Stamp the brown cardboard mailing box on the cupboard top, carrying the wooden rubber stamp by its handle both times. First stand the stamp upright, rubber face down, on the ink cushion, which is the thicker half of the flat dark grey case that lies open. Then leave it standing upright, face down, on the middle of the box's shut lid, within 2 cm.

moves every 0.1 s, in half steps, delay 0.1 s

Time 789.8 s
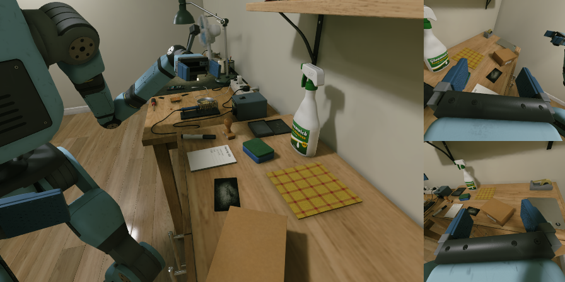C532 R463539278587515547547502412094e351602247 L488541415551512415416488447094e381591462

hold
L499506506502496502500
L499518514504492504500
L496528524507484507500
L495536532511478511500
L495540534513474513500
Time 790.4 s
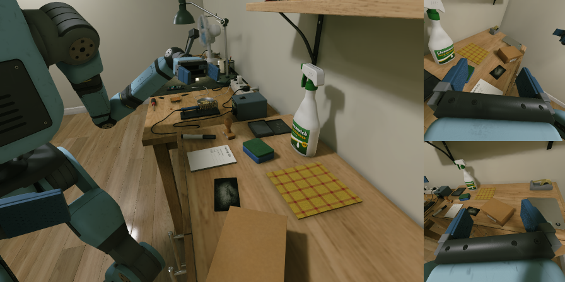C532 R464539278587515547547502412094e351601247 L487547420560520422423486437094e374589462

L497542532515470513500
L499540530515470515500
L501540528513472515500
L502540526513472515500
L502538526515470513500
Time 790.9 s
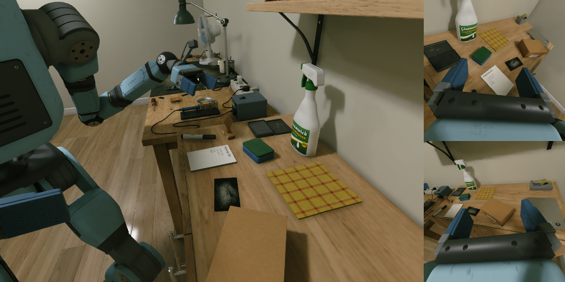C532 R464539278587515547547502412094e351601247 L487558428574538445446486417094e363585460

L504538526515470513500
L506540525515472515500
L508542523515472515500
L512544521515470515500
L514544517513472513500
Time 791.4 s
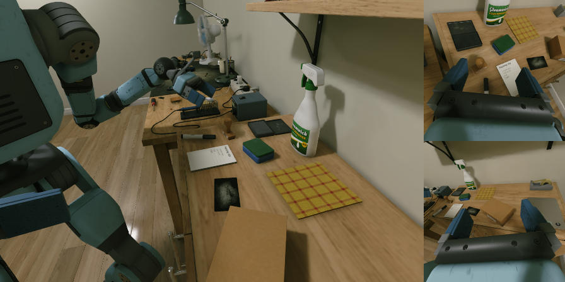C532 R463539278587515547547502412094e351601247 L489570435579555473473493404094e363588456

L517546516513474513500
L519542510511478511500
L522534504507484507500
L518526502504492504500
L512520501
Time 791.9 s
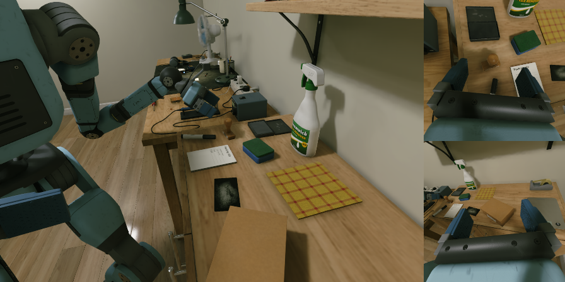C532 R464539278587515547547502412094e351601247 L494580437577563492490500400094e368595449

L508510499
hold
L500500500
hold
L500502500500500500486
L506508499
L516520497
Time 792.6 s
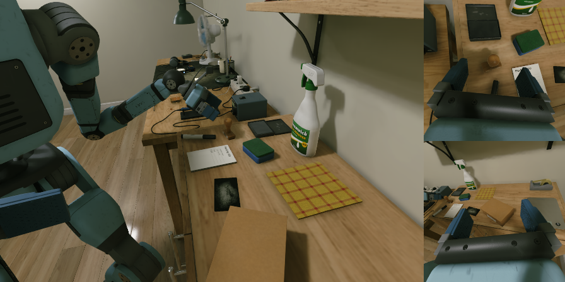C532 R463539278587515547547502412094e351601247 L496582437577563492490500401091e369596448

L530534497500498500500
L541546496
L541546496
L534540497
L524528496
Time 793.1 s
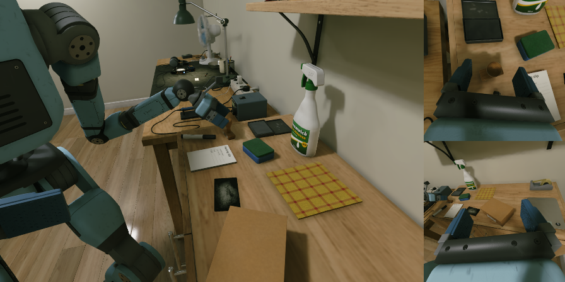C532 R464539278587515547547502412094e351601247 L505594436577563493491500400080e376600445

L516520497
L508512499
hold
L500500500502500500500
hold
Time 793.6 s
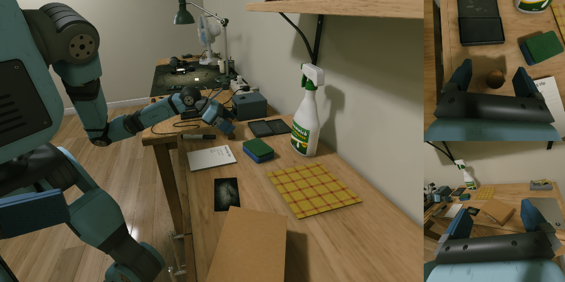C532 R464539278587515547547502412094e351601247 L508597435577563493491500400080e378601444

L500500500500500500460
L500500500500500500460
L500500500500500500460
L500500500500500500460
L500500500500500500478
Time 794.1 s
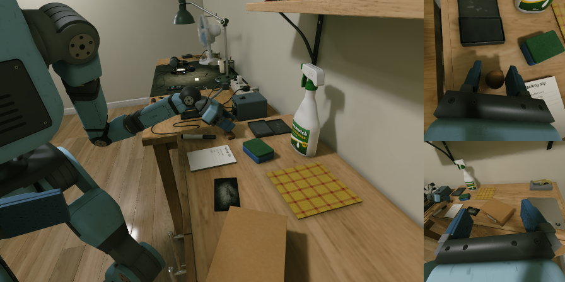C532 R464539278587515547547502412094e351601247 L508596435577563493491500400040e378601444

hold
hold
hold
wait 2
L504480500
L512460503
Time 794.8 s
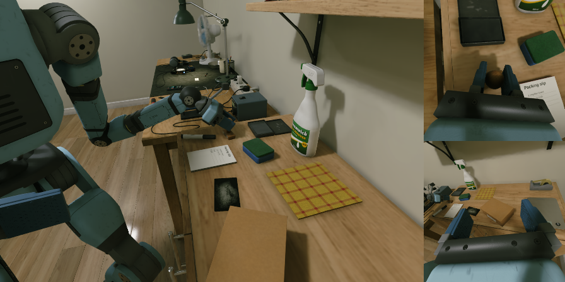C532 R464539278587515547547502412094e351602247 L508596436577563493491500400030e379601444

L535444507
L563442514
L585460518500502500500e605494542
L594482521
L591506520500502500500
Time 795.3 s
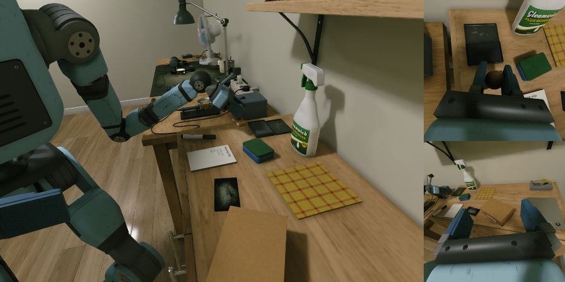C532 R464539278587515547547502412094e351601247 L524584439577563492490500401019e402600453

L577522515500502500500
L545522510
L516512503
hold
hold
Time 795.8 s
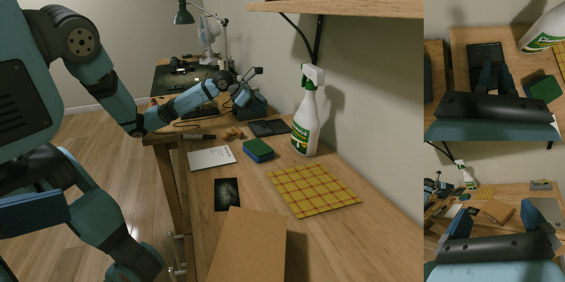C532 R463539278587515547547502412094e351601247 L537587442577563492489500401018e411599454

L496500498504506500540
L490500495508514503540
L483500492514520503540
L479500490518526504536
L479500490520530504500
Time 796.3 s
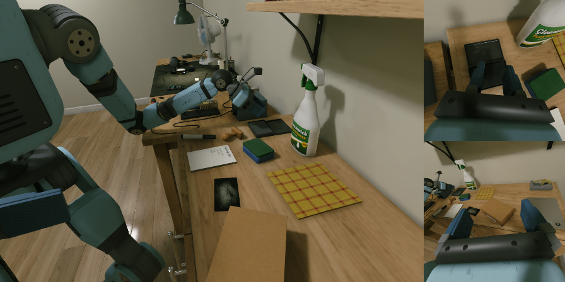C532 R464539278587515547547502412094e351601247 L534587441575565488477508403058e408595461

L481500492520532504500
L481500492520532504500
L481500490520532504500
L483502490520530504500
L483502492522530504500
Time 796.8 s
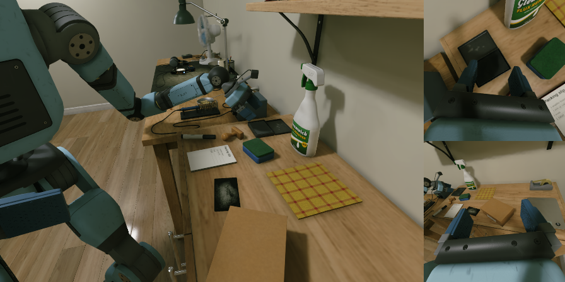C532 R464539278587515547547502412094e351601247 L529587438567571480449524418062e407585474

L483500492522532504500
L482500494520532504500
L484502495520530504500
L484502495520530504500
L484502495520532506500
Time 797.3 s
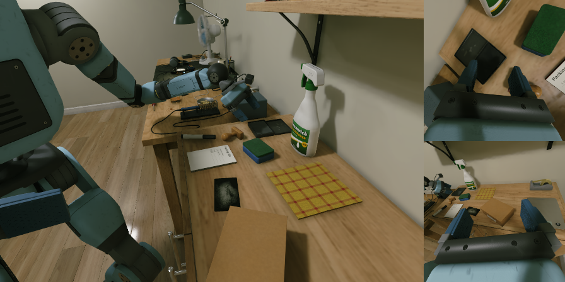C532 R464539278587515547547502412094e351601247 L524588436557579476425537445062e408574484

L484502495520532506500
L484502495522530504500
L484502495522530504500
L484502495520530504500
L484502495520532504500
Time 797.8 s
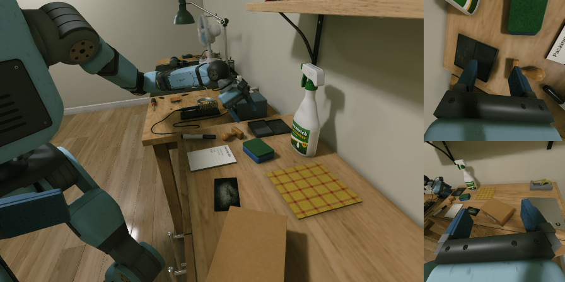C532 R464539278587515547547502412094e351601247 L519588434546586477412542478062e411563492

L484502495520532504500
L484502497520530504500
L484502497522530504500
L484502497522530504500
L484504495520530506500
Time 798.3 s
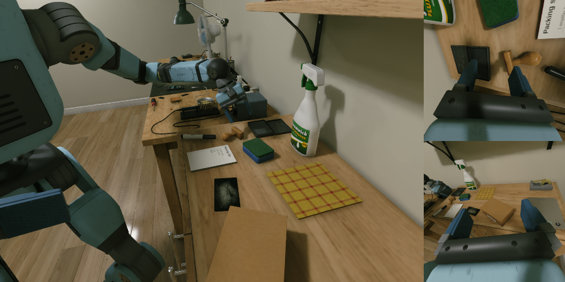C532 R464539278587515547547502412094e351601247 L515589433537591483409539514062e415554497

L484504495520532506500e514488505
L484502497520532504500e508506497
L484502497520530504500e512494501
L484502497522530504500e516486503
L484502497522530504500e510502497
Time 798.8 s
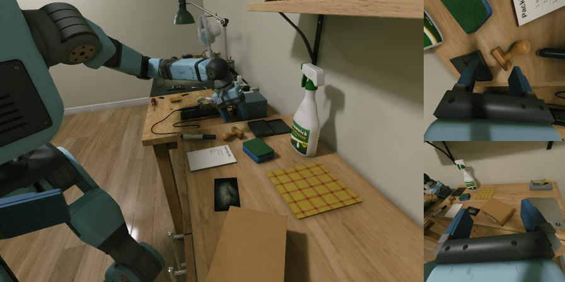C532 R464539278587515547547502412094e351601247 L511589432529595490416531544062e419551498

L484502497520530504500e510500499
L484504497520530504500
L484502497518528504500
L486502495516524503500e510492501
L486502497516522503500e505512494
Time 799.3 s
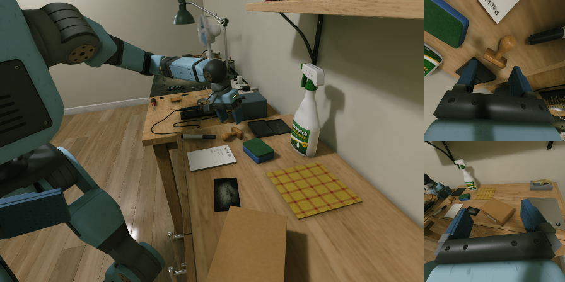C532 R463539278587515547547502412094e351601247 L506590431524597502433516572062e422548499

L488502497514522503500e504504498
L488502497512518503500
L488502497512516501500
L488502497510516501500
L490502497508514503500
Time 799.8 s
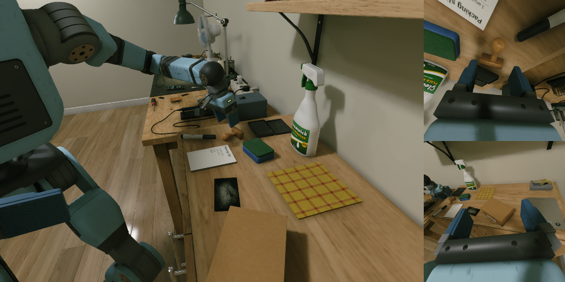C532 R464539278587515547547502412094e351601247 L503591430524597509445506584062e424546499

L492502497508510503500e506496501
L492502497508508501500e500508498
L488502495504506500500e492518495
L486504495e486522495
L490502497e490514495
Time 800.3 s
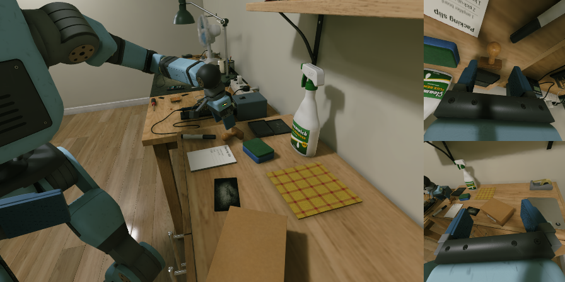C532 R464539278587515547547502412094e351602247 L500591429523597512453500588062e423548499

hold
L500500500
hold
L502504500500500500486
L506520497
L509536495
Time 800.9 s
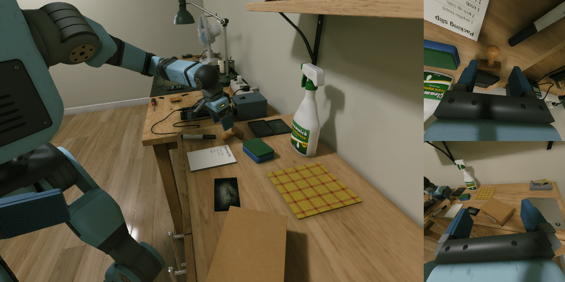C532 R463539278587515547547502412094e351602247 L500592429523597512453500588052e424549498

L506544497500502500500
L504546498
L502538498
L502528498
L500518500
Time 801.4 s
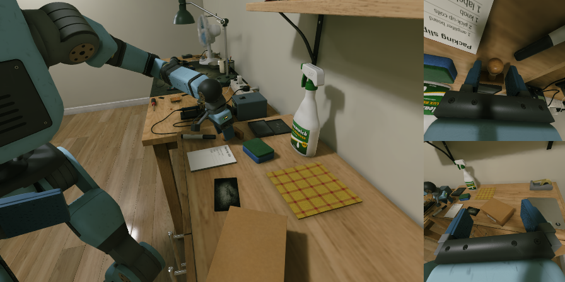C532 R464539278587515547547502412094e351602247 L502604428523597512453500588048e425550497

L498512500
hold
L500502500
L500502500502500500470
hold
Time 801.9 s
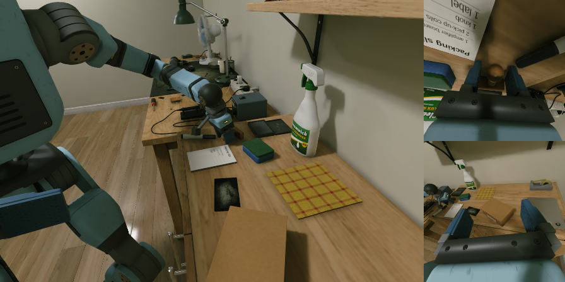C532 R464539278587515547547502412094e351602247 L501606428523597512453500588048e426550497

hold
hold
hold
hold
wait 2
Le502492504
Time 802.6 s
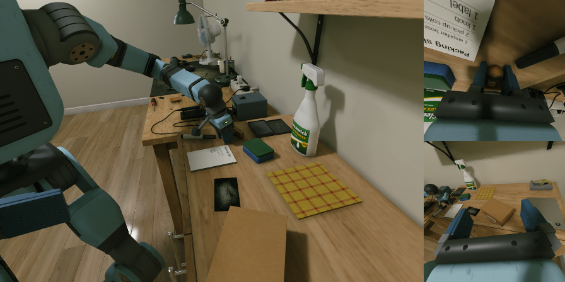C532 R464539278587515547547502412094e351602247 L501606428523596513453499588030e426550497

Le513474507
Le523458512
L502496500e523458512
L500480500e503484506
L500460500498500500500e488504501
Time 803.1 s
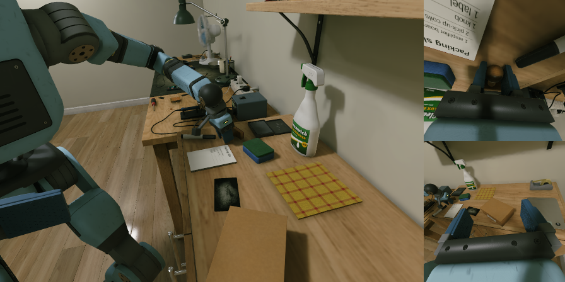C532 R464539278587515547547502412094e351601247 L501604428523597513453499588030e429542499

L502448500492494499500
L502448498488486497500
L504456498482478494500
L506468499476474494500
L508476501474474494500
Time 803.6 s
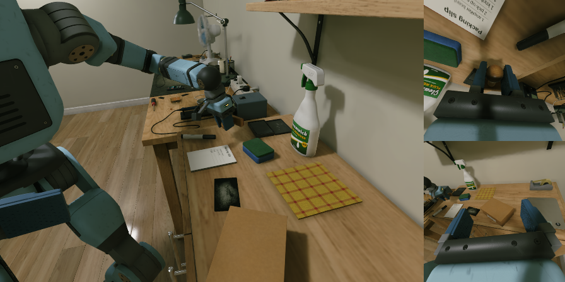C532 R464539278587515547547502412094e351601247 L502592428525597502441513579030e421548499

L508478501475474492500
L510478499475474492500
L510480501474474494500
L514482503474474494500
L514484503474472494500
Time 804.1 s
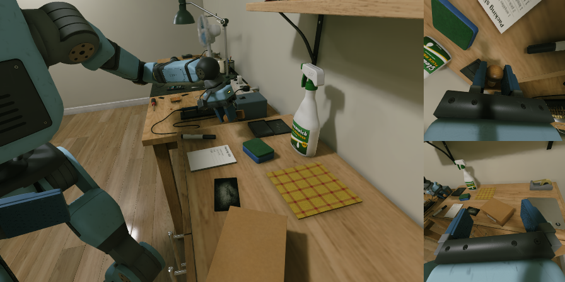C532 R464539278587515547547502412094e351601247 L506586428534593485424537553030e411559495

L514486503475472492500
L516486503475474492500
L516488503474474494500
L516490503474474494500
L518490506475474492500
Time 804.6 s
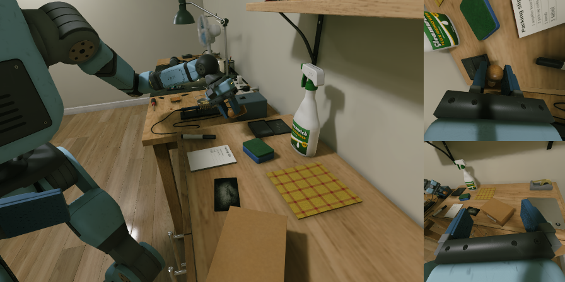C532 R464539278587515547547502412094e351601247 L510582429546585473417552521030e404570488

L518490506475472492500e480530478
L518492506474472494500e482524480
L518492506474474494500
L518492506475474492500
L519494508475472492500
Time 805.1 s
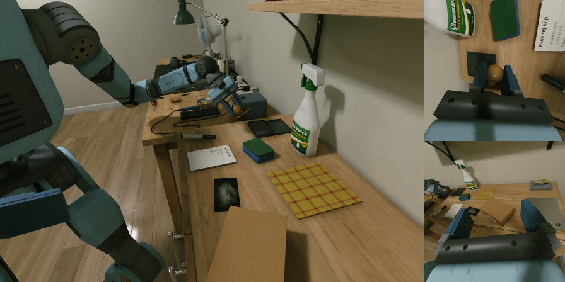C532 R464539278587515547547502412094e351601247 L515580431559573467420558485030e399579480

L519496508474472494500
L517496508474474494500
L517496508475474492500
L517496508475474492500
L519496508474474494500
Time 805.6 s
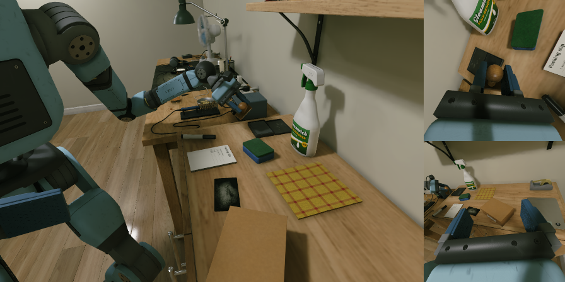C532 R464539278587515547547502412094e351601247 L520579433571562467431556455030e396590468

L519498508474472494500
L517498510476472494500
L517498510476474494500
L519498510475474492500
L519500510475472492500
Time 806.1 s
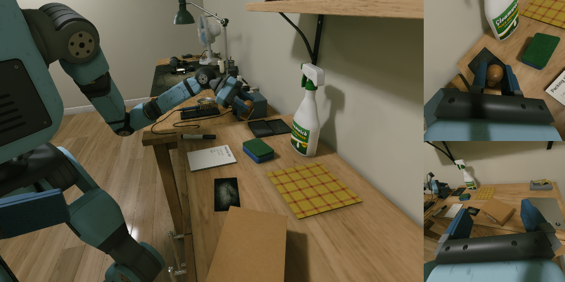C532 R464539278587515547547502412094e351601247 L525578436584548474452544424030e397600453

L519500510474472494500
L519500510474474494500
L519502512474474494500
L519502512474472494500
L519504510476474494500
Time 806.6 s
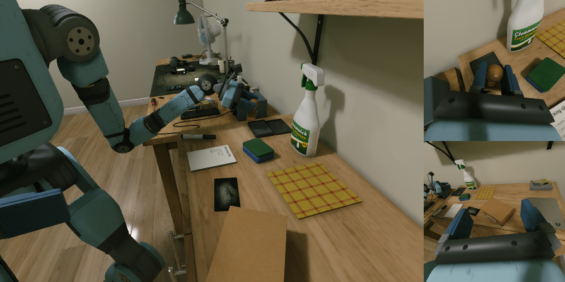C532 R464539278587515547547502412094e351601247 L531579439592538486476524406030e400608434

L517506510479476492500
L517506510480478494500
L515508509480480494500
L513510509482482494500
L511510507484484497500
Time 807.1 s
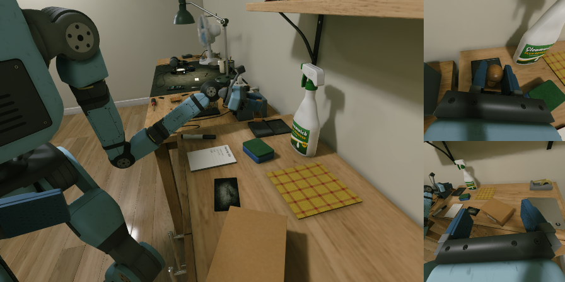C532 R464539278587515547547502412094e351601247 L535581442595531498496507400030e405612417

L509512507486484497500
L507514507490486497500
L506520505494492497500
L506526503
L504524500
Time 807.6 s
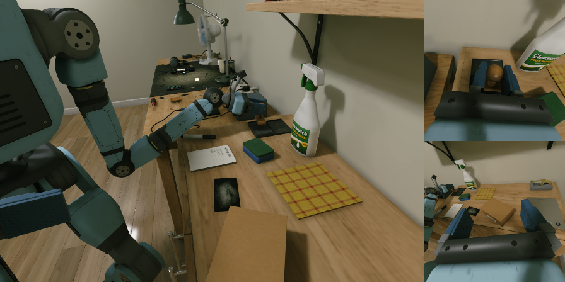C532 R464539278587515547547502412094e351601247 L537587443596529504504500400030e407612408

L500516500e489500513
L498508500e490500517
Le497500508
hold
hold
L500500500
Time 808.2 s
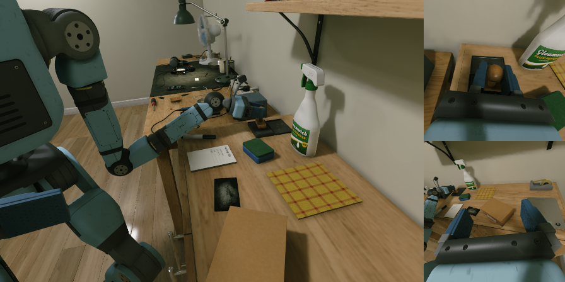C532 R464539278587515547547502412094e351602247 L537588443596529504504500400030e405613410

L500504500
L500506500
L500506500
L500506500
L500508500
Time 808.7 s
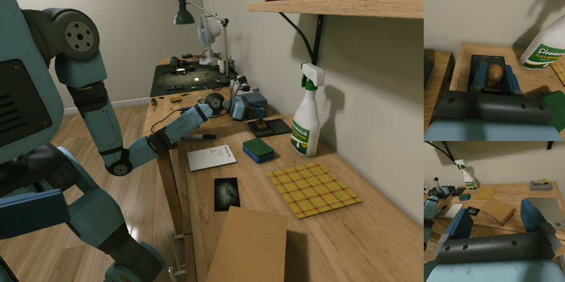C532 R464539278587515547547502412094e351602247 L537590443596529504504500400030e404613410

L500508500
L500506500
L500510500
L500502500500500500500
L500502500498500502500
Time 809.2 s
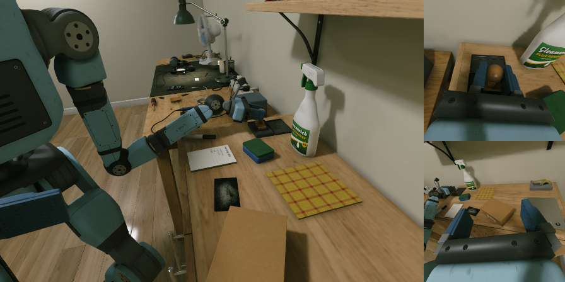C532 R463539278587515547547502412094e351601247 L537590443596528504504501400030e404613410

hold
L500502500
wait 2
L500502500500500502540
L500502500500500502540
L500502500500500502540
L500502500500500500540
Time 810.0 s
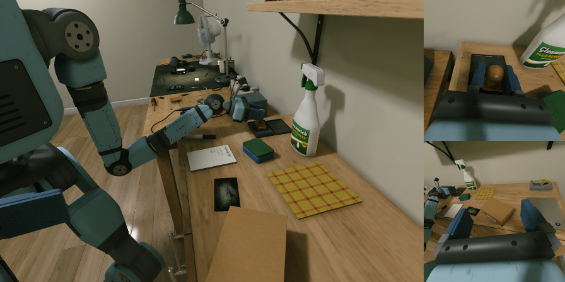C532 R464539278587515547547502412094e351602247 L537591443596529504504501400055e404613410

L500498500498500500521
hold
hold
L504502500501500506500
L506504501501500512500
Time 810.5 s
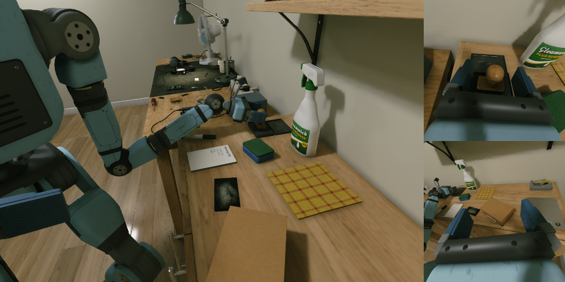C532 R464539278587515547547502412094e351602247 L537591443595532504504500400076e405613410

L506504501498500522500
L506506501499500530500
L508506501499500534500
L508506501499500534500
L506504501499500530500
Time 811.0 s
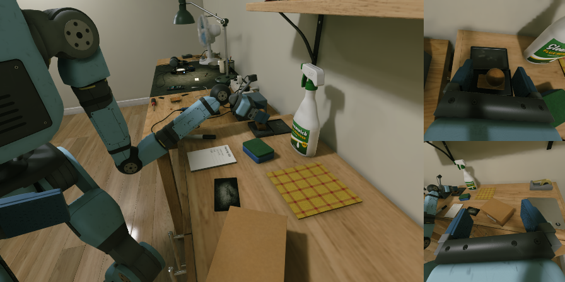C532 R464539278587515547547502412094e351602247 L539592443582558503504500400076e416612413

L504502500498500522500
L502502500499500512500
hold
hold
L500500500500500500460
L500500500500500500460
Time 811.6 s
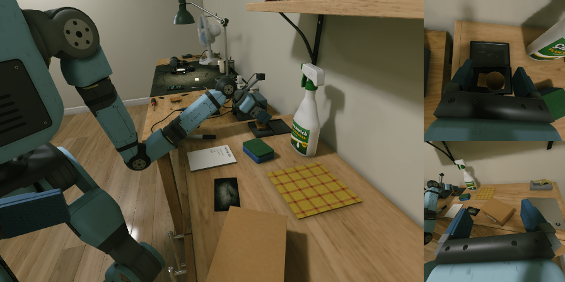C532 R464539278587515547547502412094e351602247 L540593443577564503504500400076e420611415

L500500500500500500460
L500500500500500500460
L500500500500500500471
hold
hold
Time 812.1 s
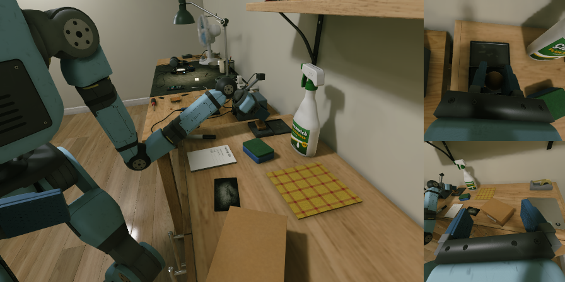C532 R464539278587515547547502412094e351602247 L540593443577564503504500400030e420611415

hold
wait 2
L500480498
L499458490500502500500
L493438471500506500500
L488428451500510500500
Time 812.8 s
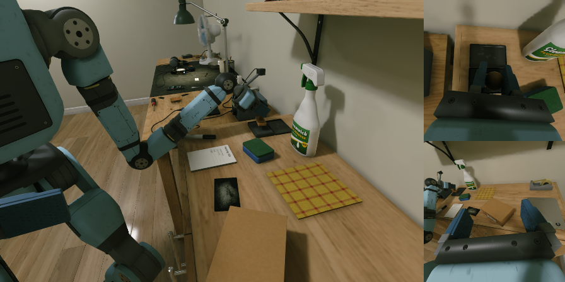C532 R464539278587515547547502412094e351602247 L539584440577564501502500400030e423611416

L485440426500516500500
L481462406500522500500e502502482
L477480395500528500500e492504477
L476490391498532500500e486504481
L476496391498534500500e486504483
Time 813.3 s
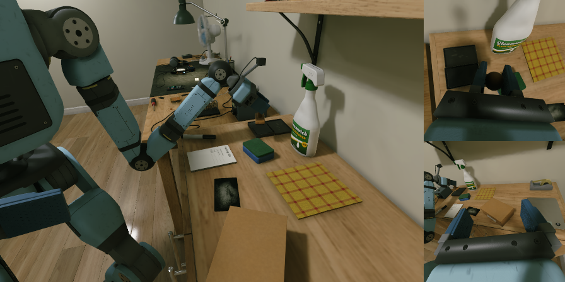C532 R464539278587515547547502412094e351601247 L533574415575564485480500402030e424611412

L476498391500534500500e489504485
L476498391500536500500e493502487
L476496391498538500500e497500488
L474496393498538500500e501500488
L473498395500538500500e505500486
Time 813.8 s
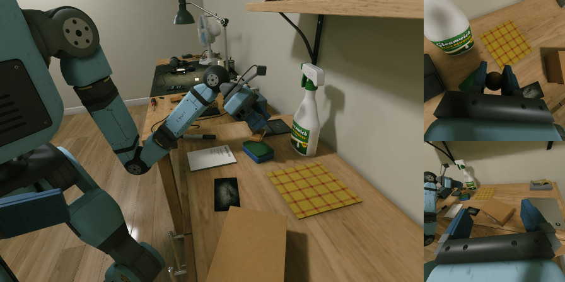C532 R464539278587515547547502412094e351601247 L526573382565564458446500416030e422611408

L475498395500538500500e511500485
L476498393500538500500e514498481
L474496393500538500500e516496479
L472496393498536502500e520496476
L472498393498536502500e521496472
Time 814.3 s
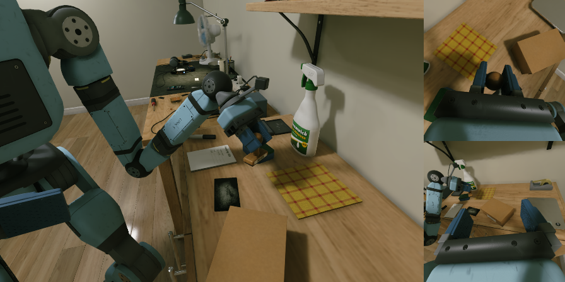C532 R464539278587515547547502412094e351601247 L519572355548564440422500437030e426611403

L474498393500534500500e521494466
L474496393500532500500e522494462
L474496393500530500500e522494460
L474498393500526500500e518492457
L473502397498520500500e512492455
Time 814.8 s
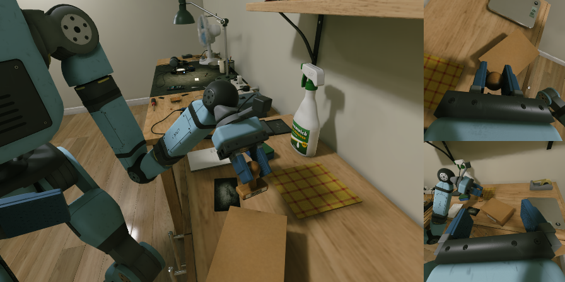C532 R464539278587515547547502412094e351601247 L512572326529564429407500462030e432609392

L477510405498512500500e498494456
L481520420e500496478
L489526445e507500513
L495532471e500502518
L497528488
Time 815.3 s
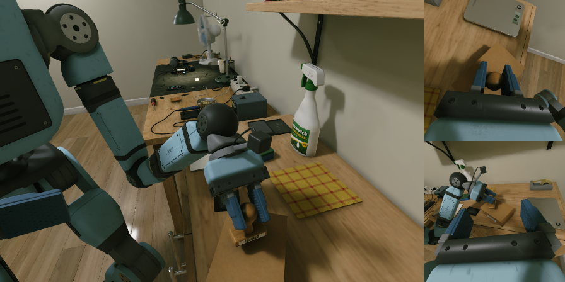C532 R464539278587515547547502412094e351601247 L508578307525564427405500467030e433608389

L499522494
L500516498
L502512502
L500508502
hold
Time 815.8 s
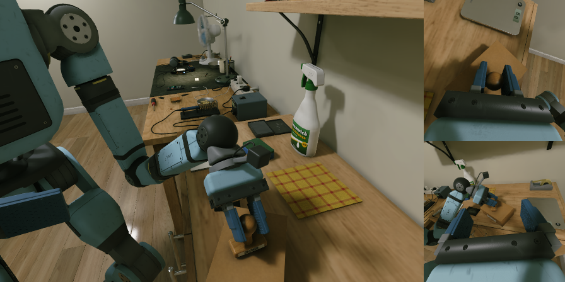C532 R463539278587515547547502412094e351601247 L508580306525563427406500467030e431609390

hold
L502500500500500500500
hold
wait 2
L500502500500500500521
hold
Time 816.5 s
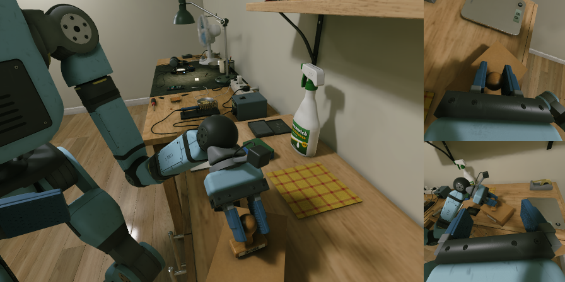C532 R463539278587515547547502412094e351601247 L508580306525563427406500467030e431609390

hold
hold
L500500500500500500540
L497492508502500500540
L494484518502500500523
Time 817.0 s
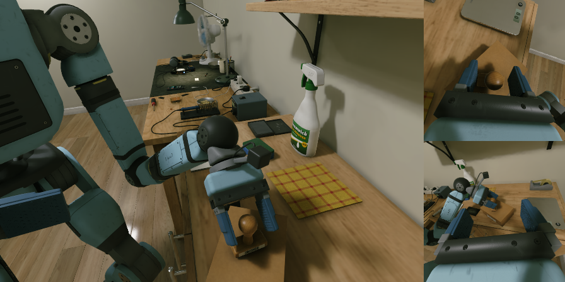C532 R464539278587515547547502412094e351601247 L508581306525563427406500467082e431609390

L489466531
L484446545e511498509
L483434551e517496508
L483434551e530492519
L486446541e543490540
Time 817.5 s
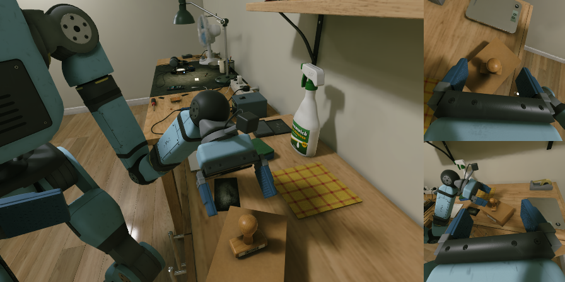C532 R463539278587515547547502412094e351601247 L504567317526563427406500467094e436608394

L489462529e537490536
L494478518
hold
hold
hold
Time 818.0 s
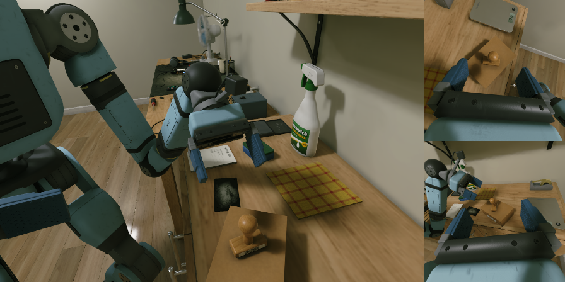C532 R464539278587515547547502412094e351601247 L502560323525564427406500467094e441607399

hold
hold
hold
hold
hold
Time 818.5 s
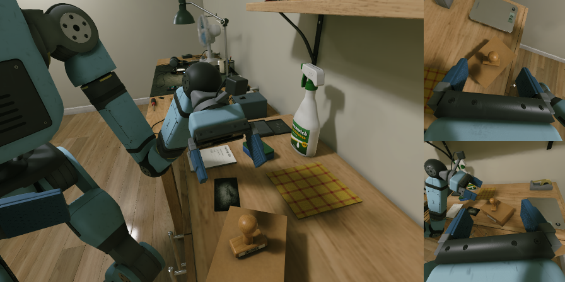C532 R464539278587515547547502412094e351601247 L502560323525564427406500467094e440607399

hold
hold
hold
hold
hold
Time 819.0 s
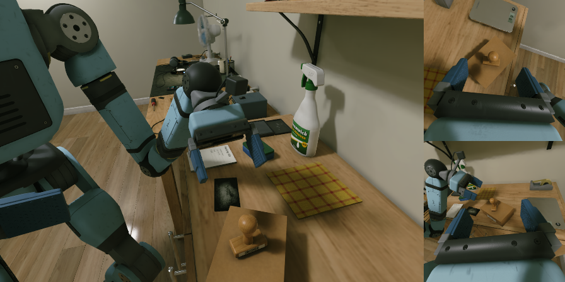C532 R464539278587515547547502412094e351601247 L502560323525564427406500467094e440607399

done
